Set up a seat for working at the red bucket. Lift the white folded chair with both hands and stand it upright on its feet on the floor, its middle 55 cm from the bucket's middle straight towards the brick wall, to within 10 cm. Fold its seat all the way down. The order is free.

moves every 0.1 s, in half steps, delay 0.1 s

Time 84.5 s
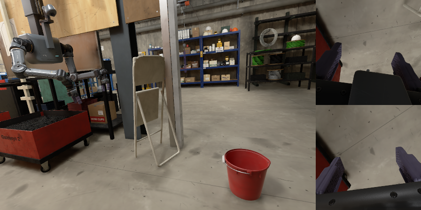C513 R307566610518597518573500432094e226484571 L339554717502597476577483438094e251508726

hold
B503501498
B511503494
B523506489
B534509484
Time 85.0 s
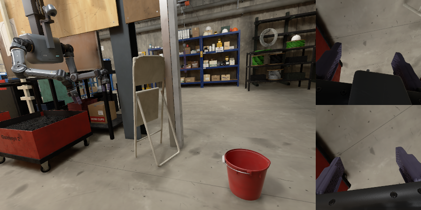C513 R309566608518597518572500430094e229484570 L343554714501597476576484437094e256508725

B544511480
B551513476
B557515472
B560515470
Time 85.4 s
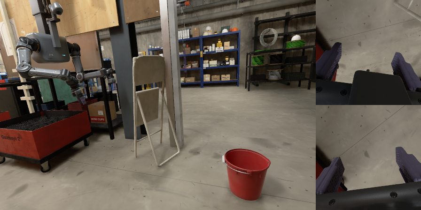C513 R326566597519597517566500425094e243484566 L368554701500597476571484431094e282508719

B562515470
B562515470
B559515471
B554514474
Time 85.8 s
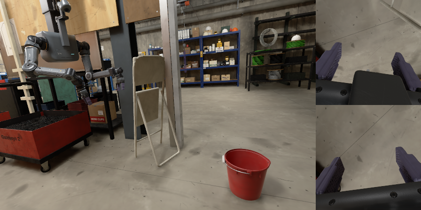C513 R346565583521597515559499419094e260484560 L398553682497597476564483425094e312508708

B548512477
B539510481
B529508486
B519505491
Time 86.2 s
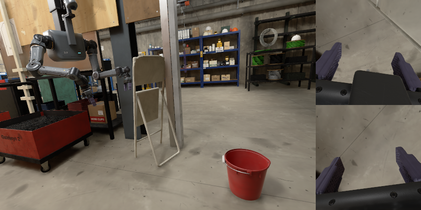C513 R359565572522597513554499416094e271484555 L416553668496597476560483421094e332508699

B508502496
hold
hold
hold
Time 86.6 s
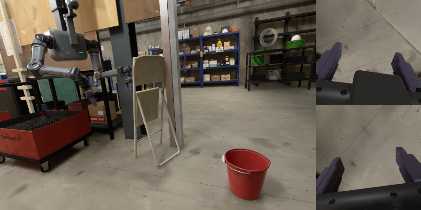C513 R359566571522597513554500416094e272484554 L417554667496597477559484421094e334508698

hold
hold
hold
hold
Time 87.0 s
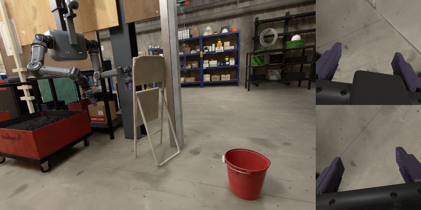C513 R359566571522597513554500416094e272484554 L417554667496597476559483421094e334508698

R500502500 L500502500
R500508500e500510500 L500508500e500510500
R500520500e500520500 L500520500e500522500
R499530501e500532500 L499530501e501532501
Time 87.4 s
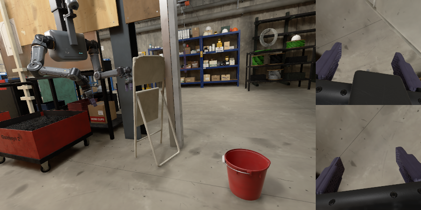C513 R359567571522597513554500416094e272485554 L417555667496597476559483421094e334509698

R500540500e500538500 L500540500e500538500
R500548500e501542501 L500548500e499540496
R500550500e501542501 L500550500e499540496
R500546500e500542503 L500546500e499540496
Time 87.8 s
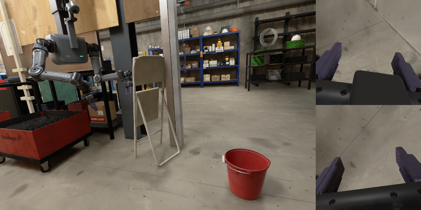C513 R359578571522597513554500416094e272495554 L417566667496597476559483421094e334519697

R500540500e500540500 L500538500e500540500
R500538500e500538500 L500536500e501540501
R501540499e500540500 L500540500e500540500
R500538500e500540500 L500540500e500540500
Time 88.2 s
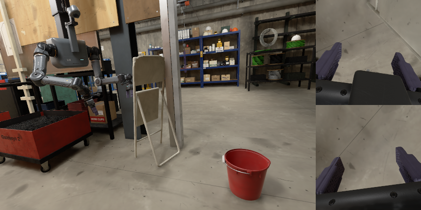C513 R359587571522597513554500416094e272504554 L417575667496597477559483421094e334528697

R500538500e500540500 L500540500e500540500
R500538500e499540499 L500538500e500540500
R500540500e500540500 L500538500e500540500
R500540500e500540500 L500540500e500540500
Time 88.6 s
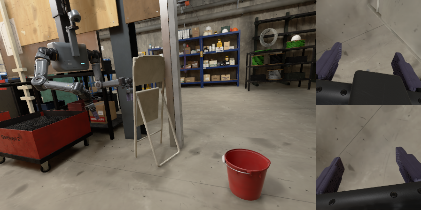C513 R359596571522597513554500416094e272513554 L417584667496597476559483421094e334536697

R500540500e500540500 L500540500e500540500
R500538500e500540500 L500540500e500540500
R500540500e500540500 L500540500e500540500
R500540500e500540500 L500540500e500540500
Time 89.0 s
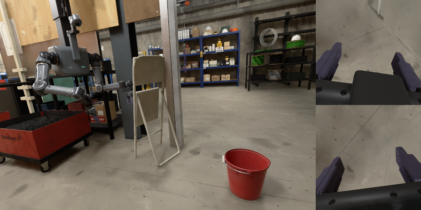C513 R359605571522597513554500416094e272522554 L417593667496597477559483421094e334545697

R500540500e500540500 L500538500e500540500
R500538500e499540499 L500538500e501540501
R500536500e499540499 L500536500e501542501
R500528500e499538496 L500528500e503542506
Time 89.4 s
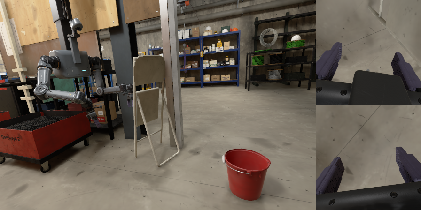C513 R359612571522597513554500416094e272529554 L417600667496597476559483421094e334552697

R500518500e500526497 L500518500e503528506
hold
hold
hold
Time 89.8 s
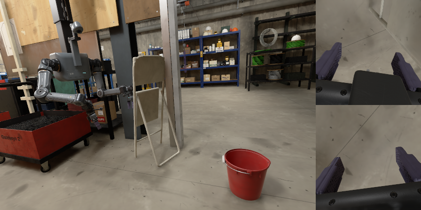C513 R359615571522597513554499416094e272534554 L417603667496597477559483421094e334558698

R500502500
hold
R501498501 L501500501
R511486509502504496500 L515490508500506492500
R522472521500510492496 L531480515500512486496
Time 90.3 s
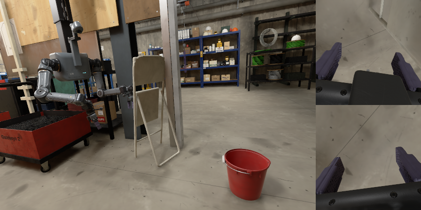C513 R360615572522597513554500416094e272534554 L418603667496597477558483421094e334558698

R532460531500514489500 L542470524501516480500
R540450540502516485494 L550462527501518475494
R543446540502516485500 L554460529501520472500
R541446538502516485500 L554460529502522470500
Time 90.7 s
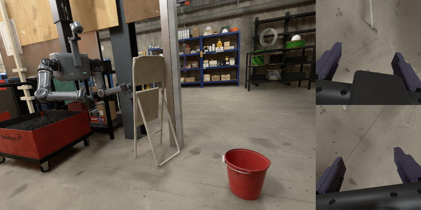C513 R368604580534593511542495410088e272535555 L429595673512596476542474413088e336558698

R541444538502518485500 L554460529502522470500
R540444540502518485495 L554458529501520472495
R541446538502516485500 L554458529501520472500
R541446538502516485500e513514520 L554458529501520472500
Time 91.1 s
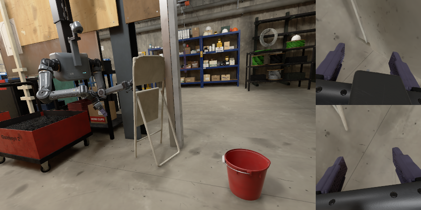C513 R376593587545589507531492405083e273536557 L439587679527593475523468408083e338557695

R541444538502518485500 L553458527501520472500
R541444538502518485496 L553458527501520472496
R543444537501516483500 L553458527501520472500
R540444537501516483500 L554456526502520470500
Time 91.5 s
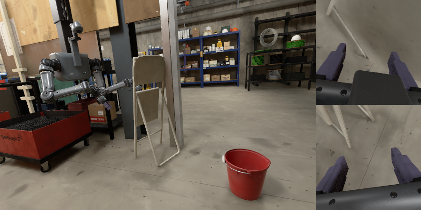C513 R386579597557582501515491402079e279539562 L453576686543585469498466406079e344551682

R538444538502518485500 L554456526502522470500
R541444538502518485495 L553456527501522472495
R541444538502516485500 L553456527502520473500
R540444537502516485500e531498518 L553456527502520473500
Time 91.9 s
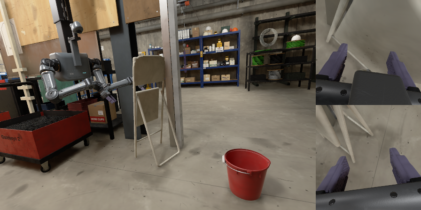C513 R395566605566575494501491400074e286539567 L465566692555574461475470408074e355542672

R540444537502518485500e535492514 L550456527501520472500
R538444538501518483496e542482507 L550456527501520472496
R540442537501516483500 L550456527501520472500
R540444537502516485500 L551456526501520472500
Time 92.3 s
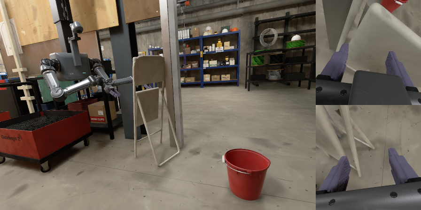C513 R403556612573567486489492401070e292537569 L474558697562563453458477412070e367532668

R540442537502516485500 L551454526501520472500
R538444538502518485495 L550454527502520473495
R538444538503518483500 L547454527502520473500
R537446537502516485500 L547458527502520473500
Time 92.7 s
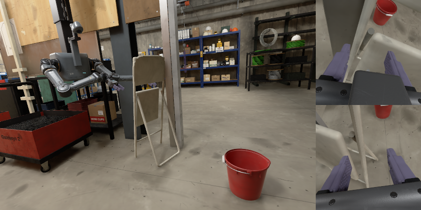C513 R412541621578558476473497404065e308527572 L487547703566548443439491422065e386517673

R530452529500514486500 L540464523501518477500
R523464522500510489500 L529472517501512483500
R511480512500506494500 L514484509500506489500
L501496501500502497500
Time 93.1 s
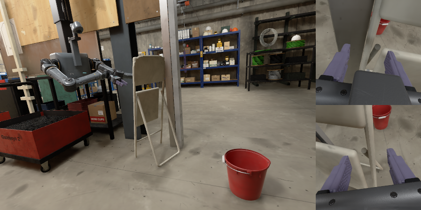C513 R418534626581551470466500406065e315520575 L494540707566540436431500428065e393511679

R499500499
hold
R504502499
R522512491
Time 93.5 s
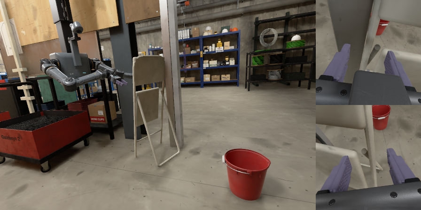C513 R418534626580551470465500406065e316519575 L493540707566540436430500428065e394510680

R539526480
R552534473
R559538469
R560538471
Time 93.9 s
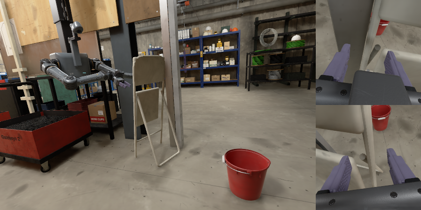C513 R427539622580551470465500406065e318516575 L493540707566540436431500428065e394510680

R557536474
R554534479e516492523
R552530482
R543522484
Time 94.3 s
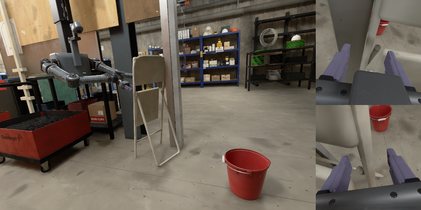C513 R441548616580551470465500406065e323512581 L493540707566540436431500428065e394510680

R534512487
R523502492
R513494496
R506494497
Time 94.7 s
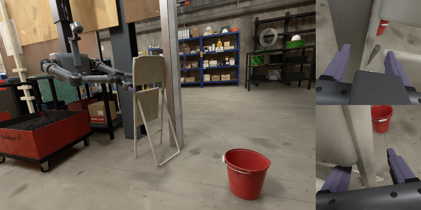C513 R447549613580551470465500406065e325510584 L494540707566540436431500428065e394510680

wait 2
R500500500500500500460
R500500500500500500460
R500500500500500500460
hold
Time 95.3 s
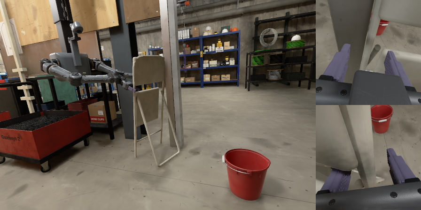C513 R447549613580551470465500406064e325510584 L493540707566540436431500428065e394510680

hold
R500500500500500500460
R500500500500500500465
R499500499
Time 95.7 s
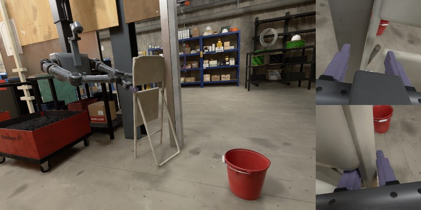C513 R447549614580551470465500406030e326510584 L494540707566540436431500428065e394510680

hold
R493498504497500500500
R485496511496500498500
R477494522493500498500
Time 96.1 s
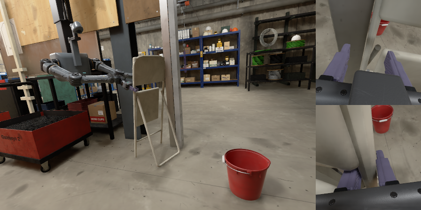C513 R446548614581551470464502407029e325511584 L494540707566540436431500428065e394510680

R469490532490498498500
R468490539490496498500
R472488540489494500500
R478488537490494501500
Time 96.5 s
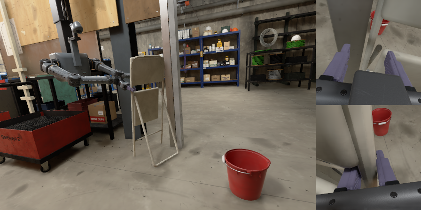C513 R439548620583546467463501407030e324511581 L493541707566540436430500428065e394510680

R485488531491494503500
R492490521
hold
hold
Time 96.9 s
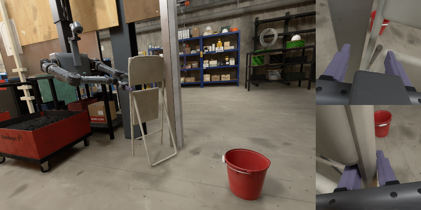C513 R436547623583544467463500407030e324510581 L493541707566540436431500428065e394510680

R503492509 L503500500
L501500499
R501488504497494508500 L497498491500502500500
R497486497501494513500 L494496481501504501500
R491482481501494513500 L488496470503504503500
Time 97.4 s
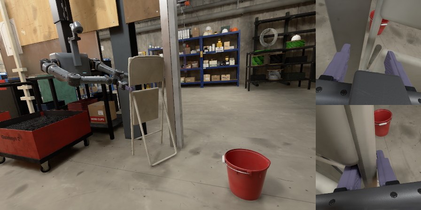C513 R436547623582547468463501407030e323512580 L492540705565540435430500429065e393510679

R484478463501496510500 L484498460503506503500
R478474447 L483498453501506501500
R474460440 L483496450501506501500
R475464441496500501500 L483496453503506503500
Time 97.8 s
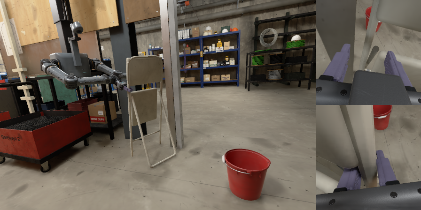C513 R431547614580552471465502406030e317515573 L488540697561543434427500432065e389511672

R482474448 L486496458503506503500
R490488463e482500478 L490496466501506501500
R497490476e492498488 L492496471501504501500
R500488486 L498498483
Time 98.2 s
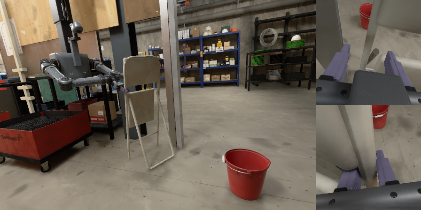C513 R427548607580552472466502406030e312517567 L484539689558545432424500435065e385512668

hold
hold
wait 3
L503498494
L504498493
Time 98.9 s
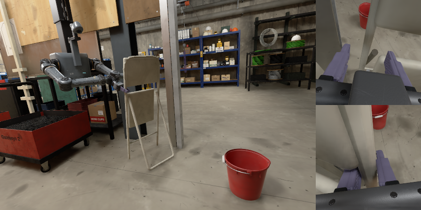C513 R427548607581552472465503406029e312517567 L484539689558545432424500435065e385512668

hold
hold
hold
L518508478
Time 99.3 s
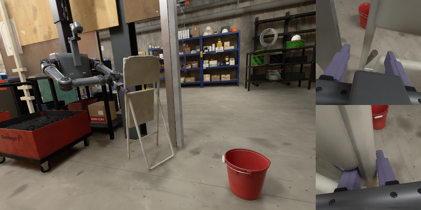C513 R427548607581552472465503406029e312517567 L485539689558545432424500435065e385512668

L535518459501502499500
L543526449503502500500
L546528446501500501500
L546528446
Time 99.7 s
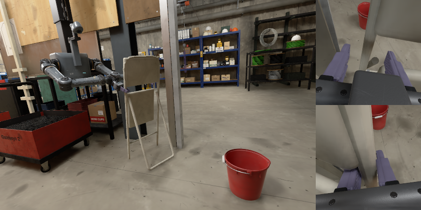C513 R427548607581552472465503406029e312517567 L493544679557547432423500436065e385516671

L541526450
L537520457
L529512467
L521498475
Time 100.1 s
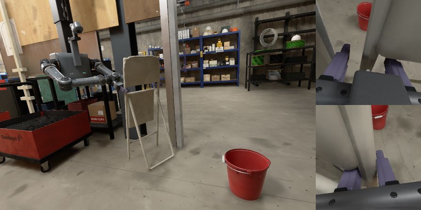C513 R427548607581552471465503406029e312517567 L500549670557547432423500436065e386518674

L513490485
hold
hold
L503496497500500500460
L503496497500500500460
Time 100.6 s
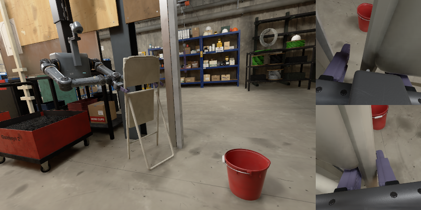C513 R427548607581552471465503406029e312517567 L502548668557547432423500436065e386517675

L503496497500500500460
L503496497499500499460
L506498497499500499460
R503488494 L506498497500500500470
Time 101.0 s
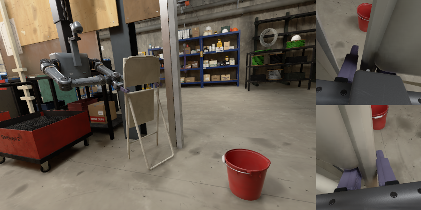C513 R427548607581552471465503406029e312517567 L501548668557546432423500436028e386517674

hold
hold
R500476492 L503486497
R495462489 L499472493
R491440484 L493448487
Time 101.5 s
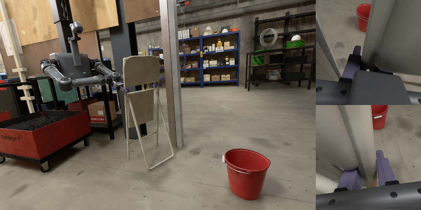C513 R426546606580552471465502406029e311517566 L500548667557546432423498436028e386517673

R487428480 L492424483
R481422474 L482402478
R470420468 L471400472
R457420460 L460406463
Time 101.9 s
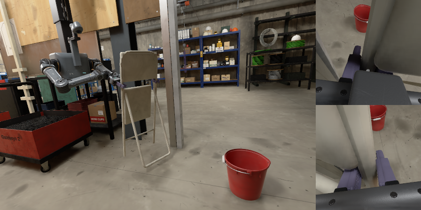C513 R419532601580553472466504406029e306522564 L494533662557547432424499436028e380516665

R453424456 L456416459
R460432460 L463422463
R474444469 L478434474
R492462486 L496452490
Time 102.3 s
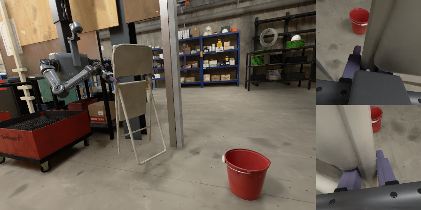C513 R409521592580553472466503406029e300532569 L483522654556547432424499436028e373516657

hold
L510474502
hold
hold
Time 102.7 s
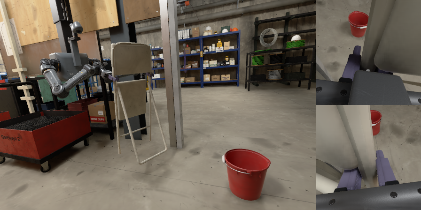C513 R409519592581551471465502406029e299530567 L483520654557545431423499436028e372514655

B502499500
B506498499
B511496499
B517494498
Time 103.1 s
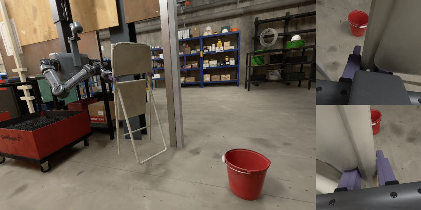C513 R409520591581551471465503406029e300531567 L483520653556546431423499436028e373514655

B522492498
B526491497
B530490497
L510484502 B534488497
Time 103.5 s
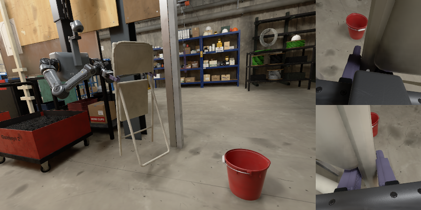C513 R415519581581551470464502407029e305530558 L490520642556545430422499437028e379514646

B538487496
B542486495
B546484495
B549482495
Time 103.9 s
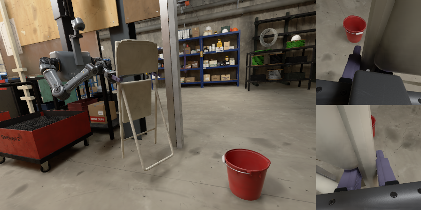C513 R427519562580551469463503407029e317531540 L502520622555545430421499438028e392514626

B552481495
B555481494
B558480494
B561479494
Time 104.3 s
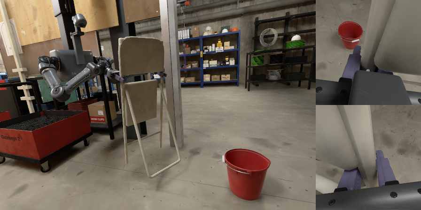C513 R438519541579551468461502408029e326531524 L514520600554545429420499439028e402514609

B563478494
B565477493
B566477493
B567476493
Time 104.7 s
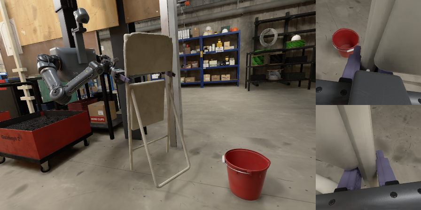C513 R455519510579551466459502409029e344531493 L533520567552545428419499441028e422514576

B568476493
B569476493
B570476492
B570475492
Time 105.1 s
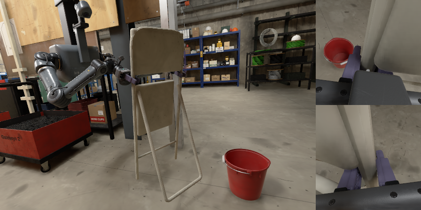C513 R470519480578551464457502410029e359531465 L549520536551545426418499443028e439514546

B569475493
B568476493
R503490500 B567477493
B566477493
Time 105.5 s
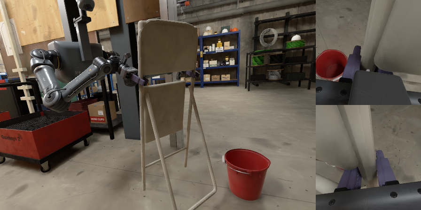C513 R483519453577551462455502411029e370531444 L563520507549545426417499445028e451514524

B564478494
B562478494
B560479494
B558480494
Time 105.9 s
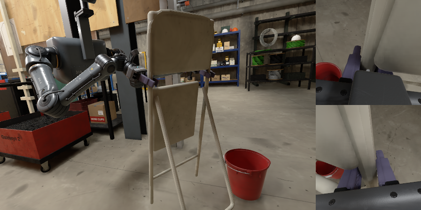C513 R498519422576551461453502412029e386531411 L579520474548545425416499446028e469514489

B555481494
B551482494
B548483495
B545484495
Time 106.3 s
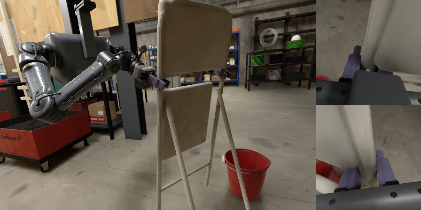C513 R508519398576551459451502413029e396530389 L590520449546545424415499448028e481514466

B541485496
B537487496
B533489497
B529490497
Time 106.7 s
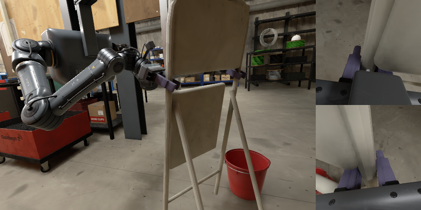C513 R514519382575551458450502413029e401530377 L597520432545545423414499449028e487514453

B524492497
B519493498
B515495499
B511496499
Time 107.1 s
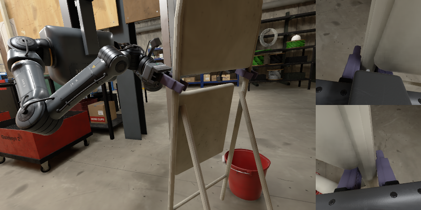C513 R518519372575551458450502413029e406531367 L601520421545545423414499449028e492514442

B506498499
hold
hold
hold
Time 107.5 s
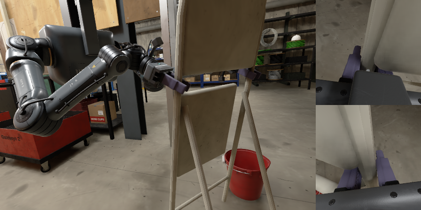C513 R519519370575551458450502414029e407530363 L602520419545545423414499449028e493514439

hold
hold
hold
R522494485500498500500 L516494493500498500500
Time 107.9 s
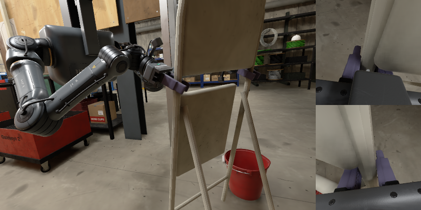C513 R519519370575551458450502414029e407530363 L602520419545545423414499450028e493514439

R539506474500494500500 L527504491500496500500
R555518459500492500500 L542516483500492500500
R567522448500490500500 L550518475501490499500
R573524446500490500500 L550516475501490499500
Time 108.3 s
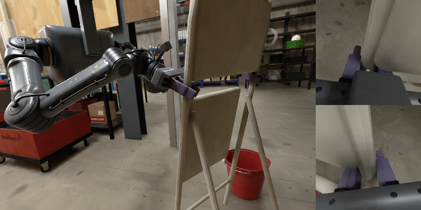C513 R529525363578551463455503411029e407523356 L609526417550545426417499444028e495517442

R571524447499490501500 L547514478500492500500
R570526451499490501500 L549518476500492500500
R571526450497492503500 L552524473500490500500
R571526450498492504500 L549520473501490501500
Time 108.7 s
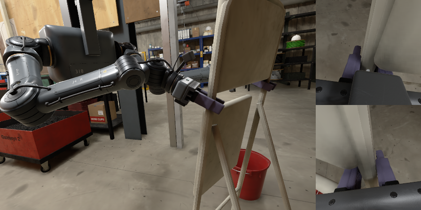C513 R543534352581550470463503407029e412517355 L619535412555544430422499438028e500519447

R568522453497492503500 L543512479501492501500
R554524464497494503500 L535512481500494500500
R536526477 L525520485500496500500
R517530489 L512524489
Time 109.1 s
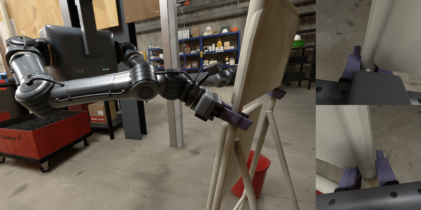C513 R554543345583550475469504405029e419514359 L626543409560544433426500433028e503520450

R507528499 L503524494
R504516502 L502514496e496502498
R504508504 L500510497e496504496
L499512501e494506497
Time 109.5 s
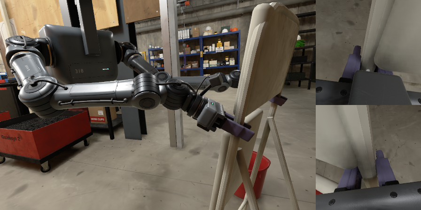C513 R554548344583550474468504405029e419515360 L626548408559545433425500433028e503521451

R500506511 Le496506498
hold
hold
L500492506500500500500
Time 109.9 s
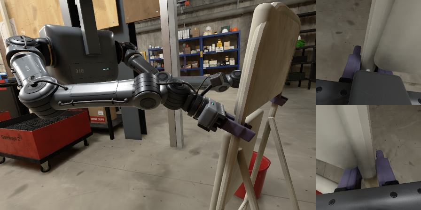C513 R554548344583550474468504405029e419515360 L626548408560545433425500433028e503521451

hold
hold
hold
hold
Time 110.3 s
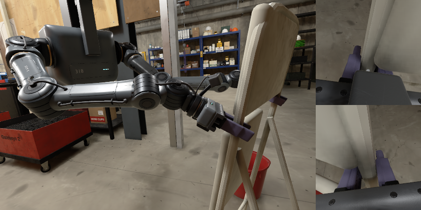C513 R553548344583550474468504405029e419515359 L625548408560544433426500433028e503521451

hold
hold
L503490506
hold
hold
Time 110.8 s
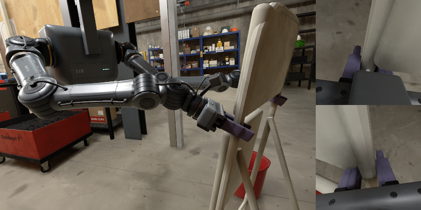C513 R553548344583550474468504405029e419515359 L625548408560545433426500433028e503521451

hold
L504490504500500500524
L507498502
hold
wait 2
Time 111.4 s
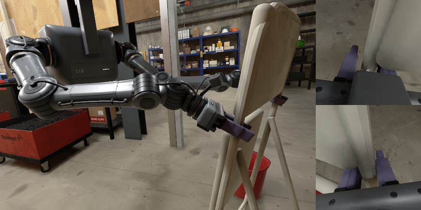C513 R553548344582550473467504406029e419515360 L626547409560544433426500433051e503521451

hold
R504508507496496504500
L491510511
R504510507 L477524525500500503500
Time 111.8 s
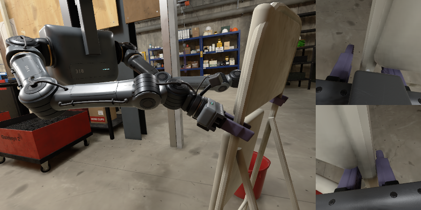C513 R554548344582550473467504406029e419515360 L626547409560544433426500433052e502522451

L463518540
R503514506 L456494552
R503514506 L453478555
L453470552
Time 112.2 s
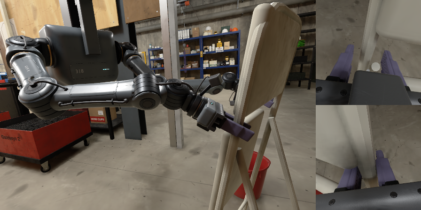C513 R553548344583550474467505406029e419515359 L616549418559545433426499433052e493526447

R504514507 L458472534501500501500
L464480509503498503500
L479488495
Le491526517
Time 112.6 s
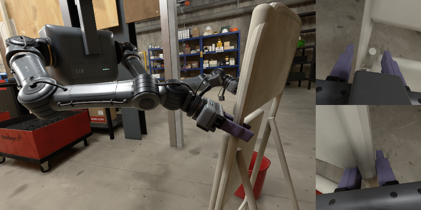C513 R553548344583550474467505406029e418516359 L607544422559546434426499432052e486527444

Le503538538
L506496503e508554558
Le513568578
Le512546563
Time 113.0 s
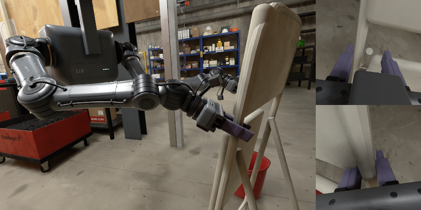C513 R553548344583550474467505406029e418516359 L607544422560547435427499432052e487536453

Le514530553
R505514509 L492500488501498501460e503532547
L470500462504496504460e474530525
L450498437505492506460
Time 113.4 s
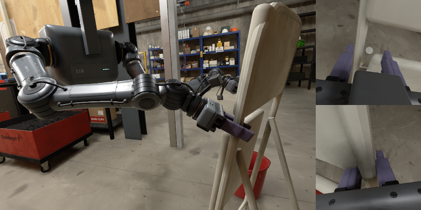C513 R553548344583550474467505406029e419515359 L605544420560548436428499431052e487542462

L443496424507490507500
L440496422508490509500
L442496426508490509462
L442496426507490507500
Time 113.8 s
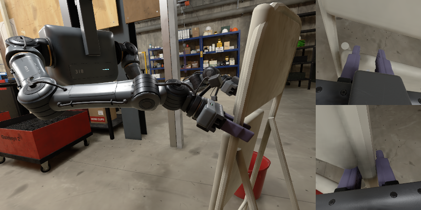C513 R553548344583550474467505406029e419516359 L593544405561554442432498427024e481547466

L440496422508492509500
L443498427508492509500
L454498442505492506500
L469498461504494504500
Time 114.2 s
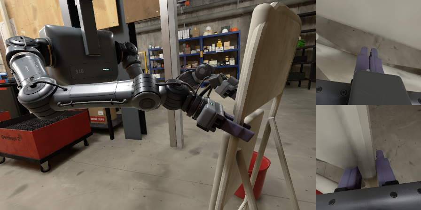C513 R553548344583550474467505406029e419516359 L578543387561562451438498421000e487547471

L486498483
hold
hold
hold
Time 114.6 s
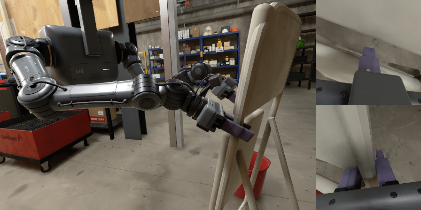C513 R553548344583550474467505406029e419516359 L575543383561563453440499420000e488546471

hold
hold
L505498506
hold
L505498506
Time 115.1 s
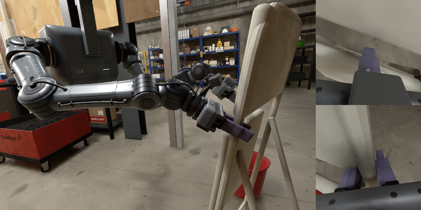C513 R553548344583550474467505406029e419516359 L575543383561563453440498420000e488546471

hold
hold
L516514485501502499500
L528532468
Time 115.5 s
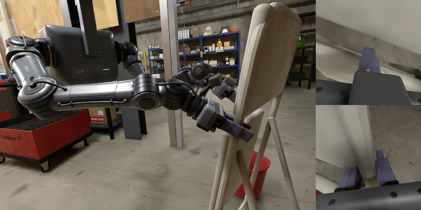C513 R553548344583550474467505406029e419515359 L576545382561563453439499420000e488545470

L531544463500502500500
L529548467500504500500
L523544478
L512532492
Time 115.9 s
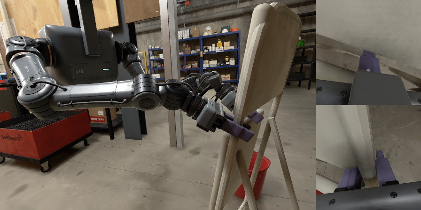C513 R553548344583550474467505406029e419516359 L581554375560564452438499422000e489543465

L492516515
L476504536
L463498551
L453504563
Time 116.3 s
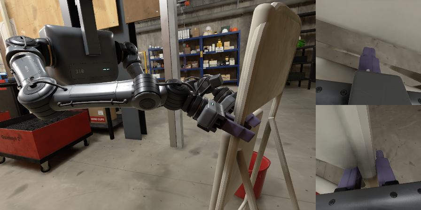C513 R554548344583550474468505405029e419516359 L577555379561563451438499422000e484547469

L442510573
L438516580
L433526584
L433534587
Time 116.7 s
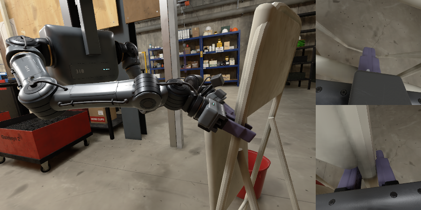C513 R554548343583550475468505405029e419515359 L565555393561562450438499422000e475555483

L435544586503498503500
L436552584e427522574
L439562581503500503500e417516569
L442568579e414510572
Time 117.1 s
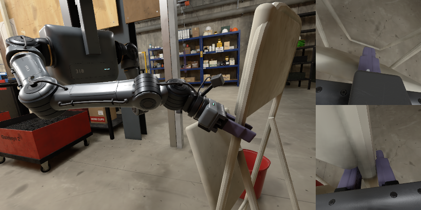C513 R554548343583550475468505405029e419515360 L550560409561561450438498422000e461560499

L447578575e414502569
L450576569e416494565
L452582566503498500500
L457588559
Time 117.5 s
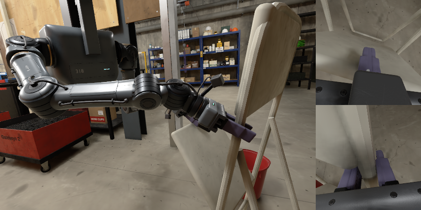C513 R554548343583550474468505405029e419515360 L538572424561562451438499422000e444559514

L463594554500500500500
L469598548
L473600542
L469588540499500499500
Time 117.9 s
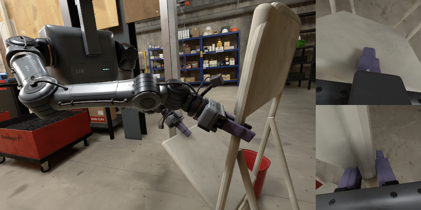C513 R554548344583550474468505405029e419515360 L530589433561562451438499421000e434555524

L467594541
L469596540500500500500
L476592533
L482586525
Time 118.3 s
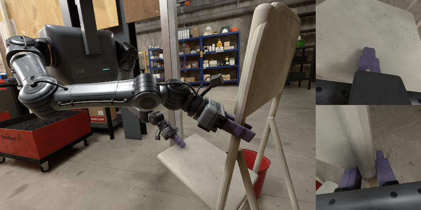C513 R554548344583550474468505405029e419515359 L523610440562561450438499421000e429551531

L489570518
L494552514
L495538513
L495530510
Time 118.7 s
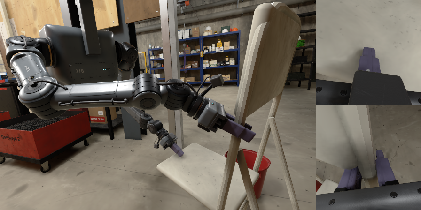C513 R554548344583550474468505405029e419515359 L521621443562561450438499422000e430552530

L498518507
hold
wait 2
L501506507
L500508506
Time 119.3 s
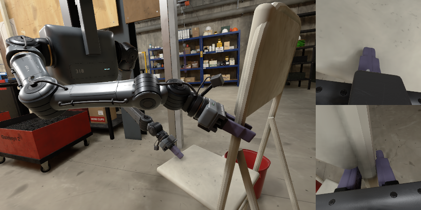C513 R554548344583550474468505405029e419515360 L521623443562561450438499421000e430552530

L500510506
L500514506
L500516508
L498518510
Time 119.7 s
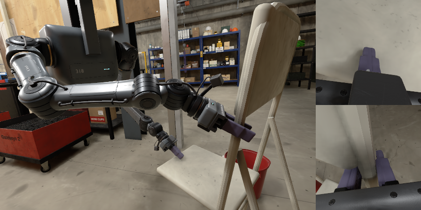C513 R554548344583550474468505405029e419515359 L521623442562560450438499422000e430552529

R497488506500500500500 L498500507501500501500
hold
hold
R506490500
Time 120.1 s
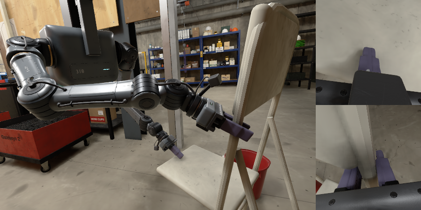C513 R553548345583550474467505406029e418516359 L521623444562560450438499421000e430552530

hold
hold
L498480504501500501500
R506502500500498500535 L496454507501500501540
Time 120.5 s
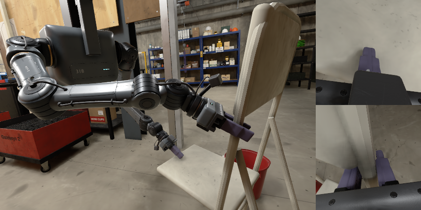C513 R553548344583550474467505406029e418515359 L521623443562561450438499421000e429552530

L497430506500500500540
L501416504500500500540
L500410506500500500540
R500506500 L498410507501500499540
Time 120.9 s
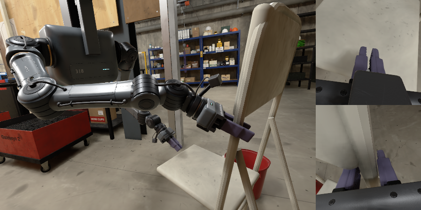C513 R554547344583549475468505405047e419515359 L519607445561561450438499422023e425548535

R480510505 L494410505501500499533
R459510509 L493414504
R440498515 L491432505
R431480520 L494452503
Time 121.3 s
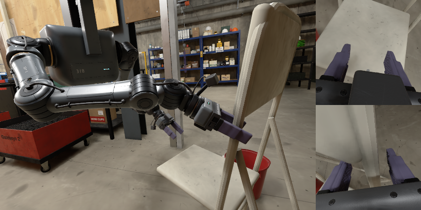C513 R549547346583550474468505405064e411518356 L518588446562561451438499421064e421545538

R424464524 L499474501
R420458526
R431464520
R451474515e465510492
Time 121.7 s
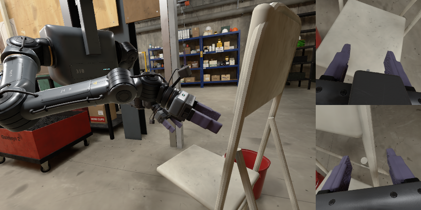C513 R534540351583549474468505405064e401520350 L518583447562561451438499422064e421545538

R476486509
hold
R501500499
hold
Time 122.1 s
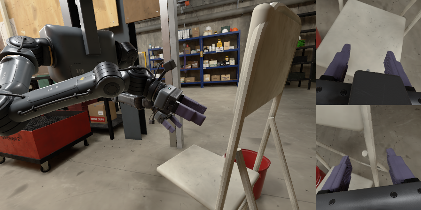C513 R527536353583550475468505405064e396521349 L518583447562561451438499421064e421545538

hold
hold
L499500499
R500500500 L497502497
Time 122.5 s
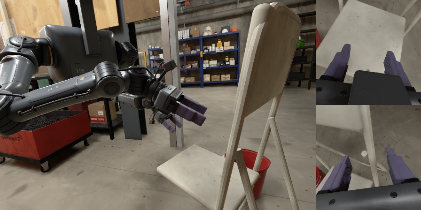C513 R527536353583550474468505405064e396521349 L518583447562561451438499421064e421545538

hold
hold
hold
hold
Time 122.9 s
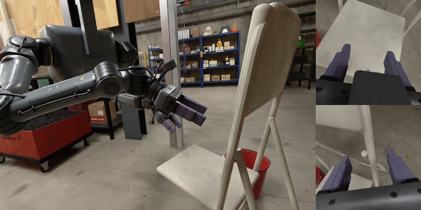C513 R527536353583550474468505405064e396521349 L517583446562561451438499421064e421545538

hold
hold
hold
hold
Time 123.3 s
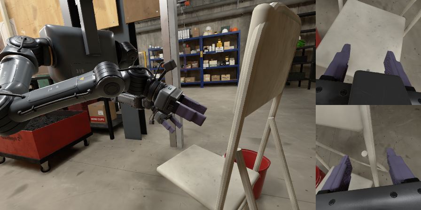C513 R527536353583550474468505405064e396521349 L517583446562561451438499421064e421545538

hold
hold
hold
hold
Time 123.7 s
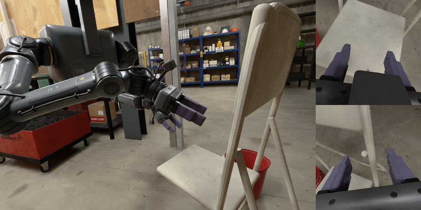C513 R527536353583550474468505405064e396521349 L517583446562561451438499421064e421545538

done
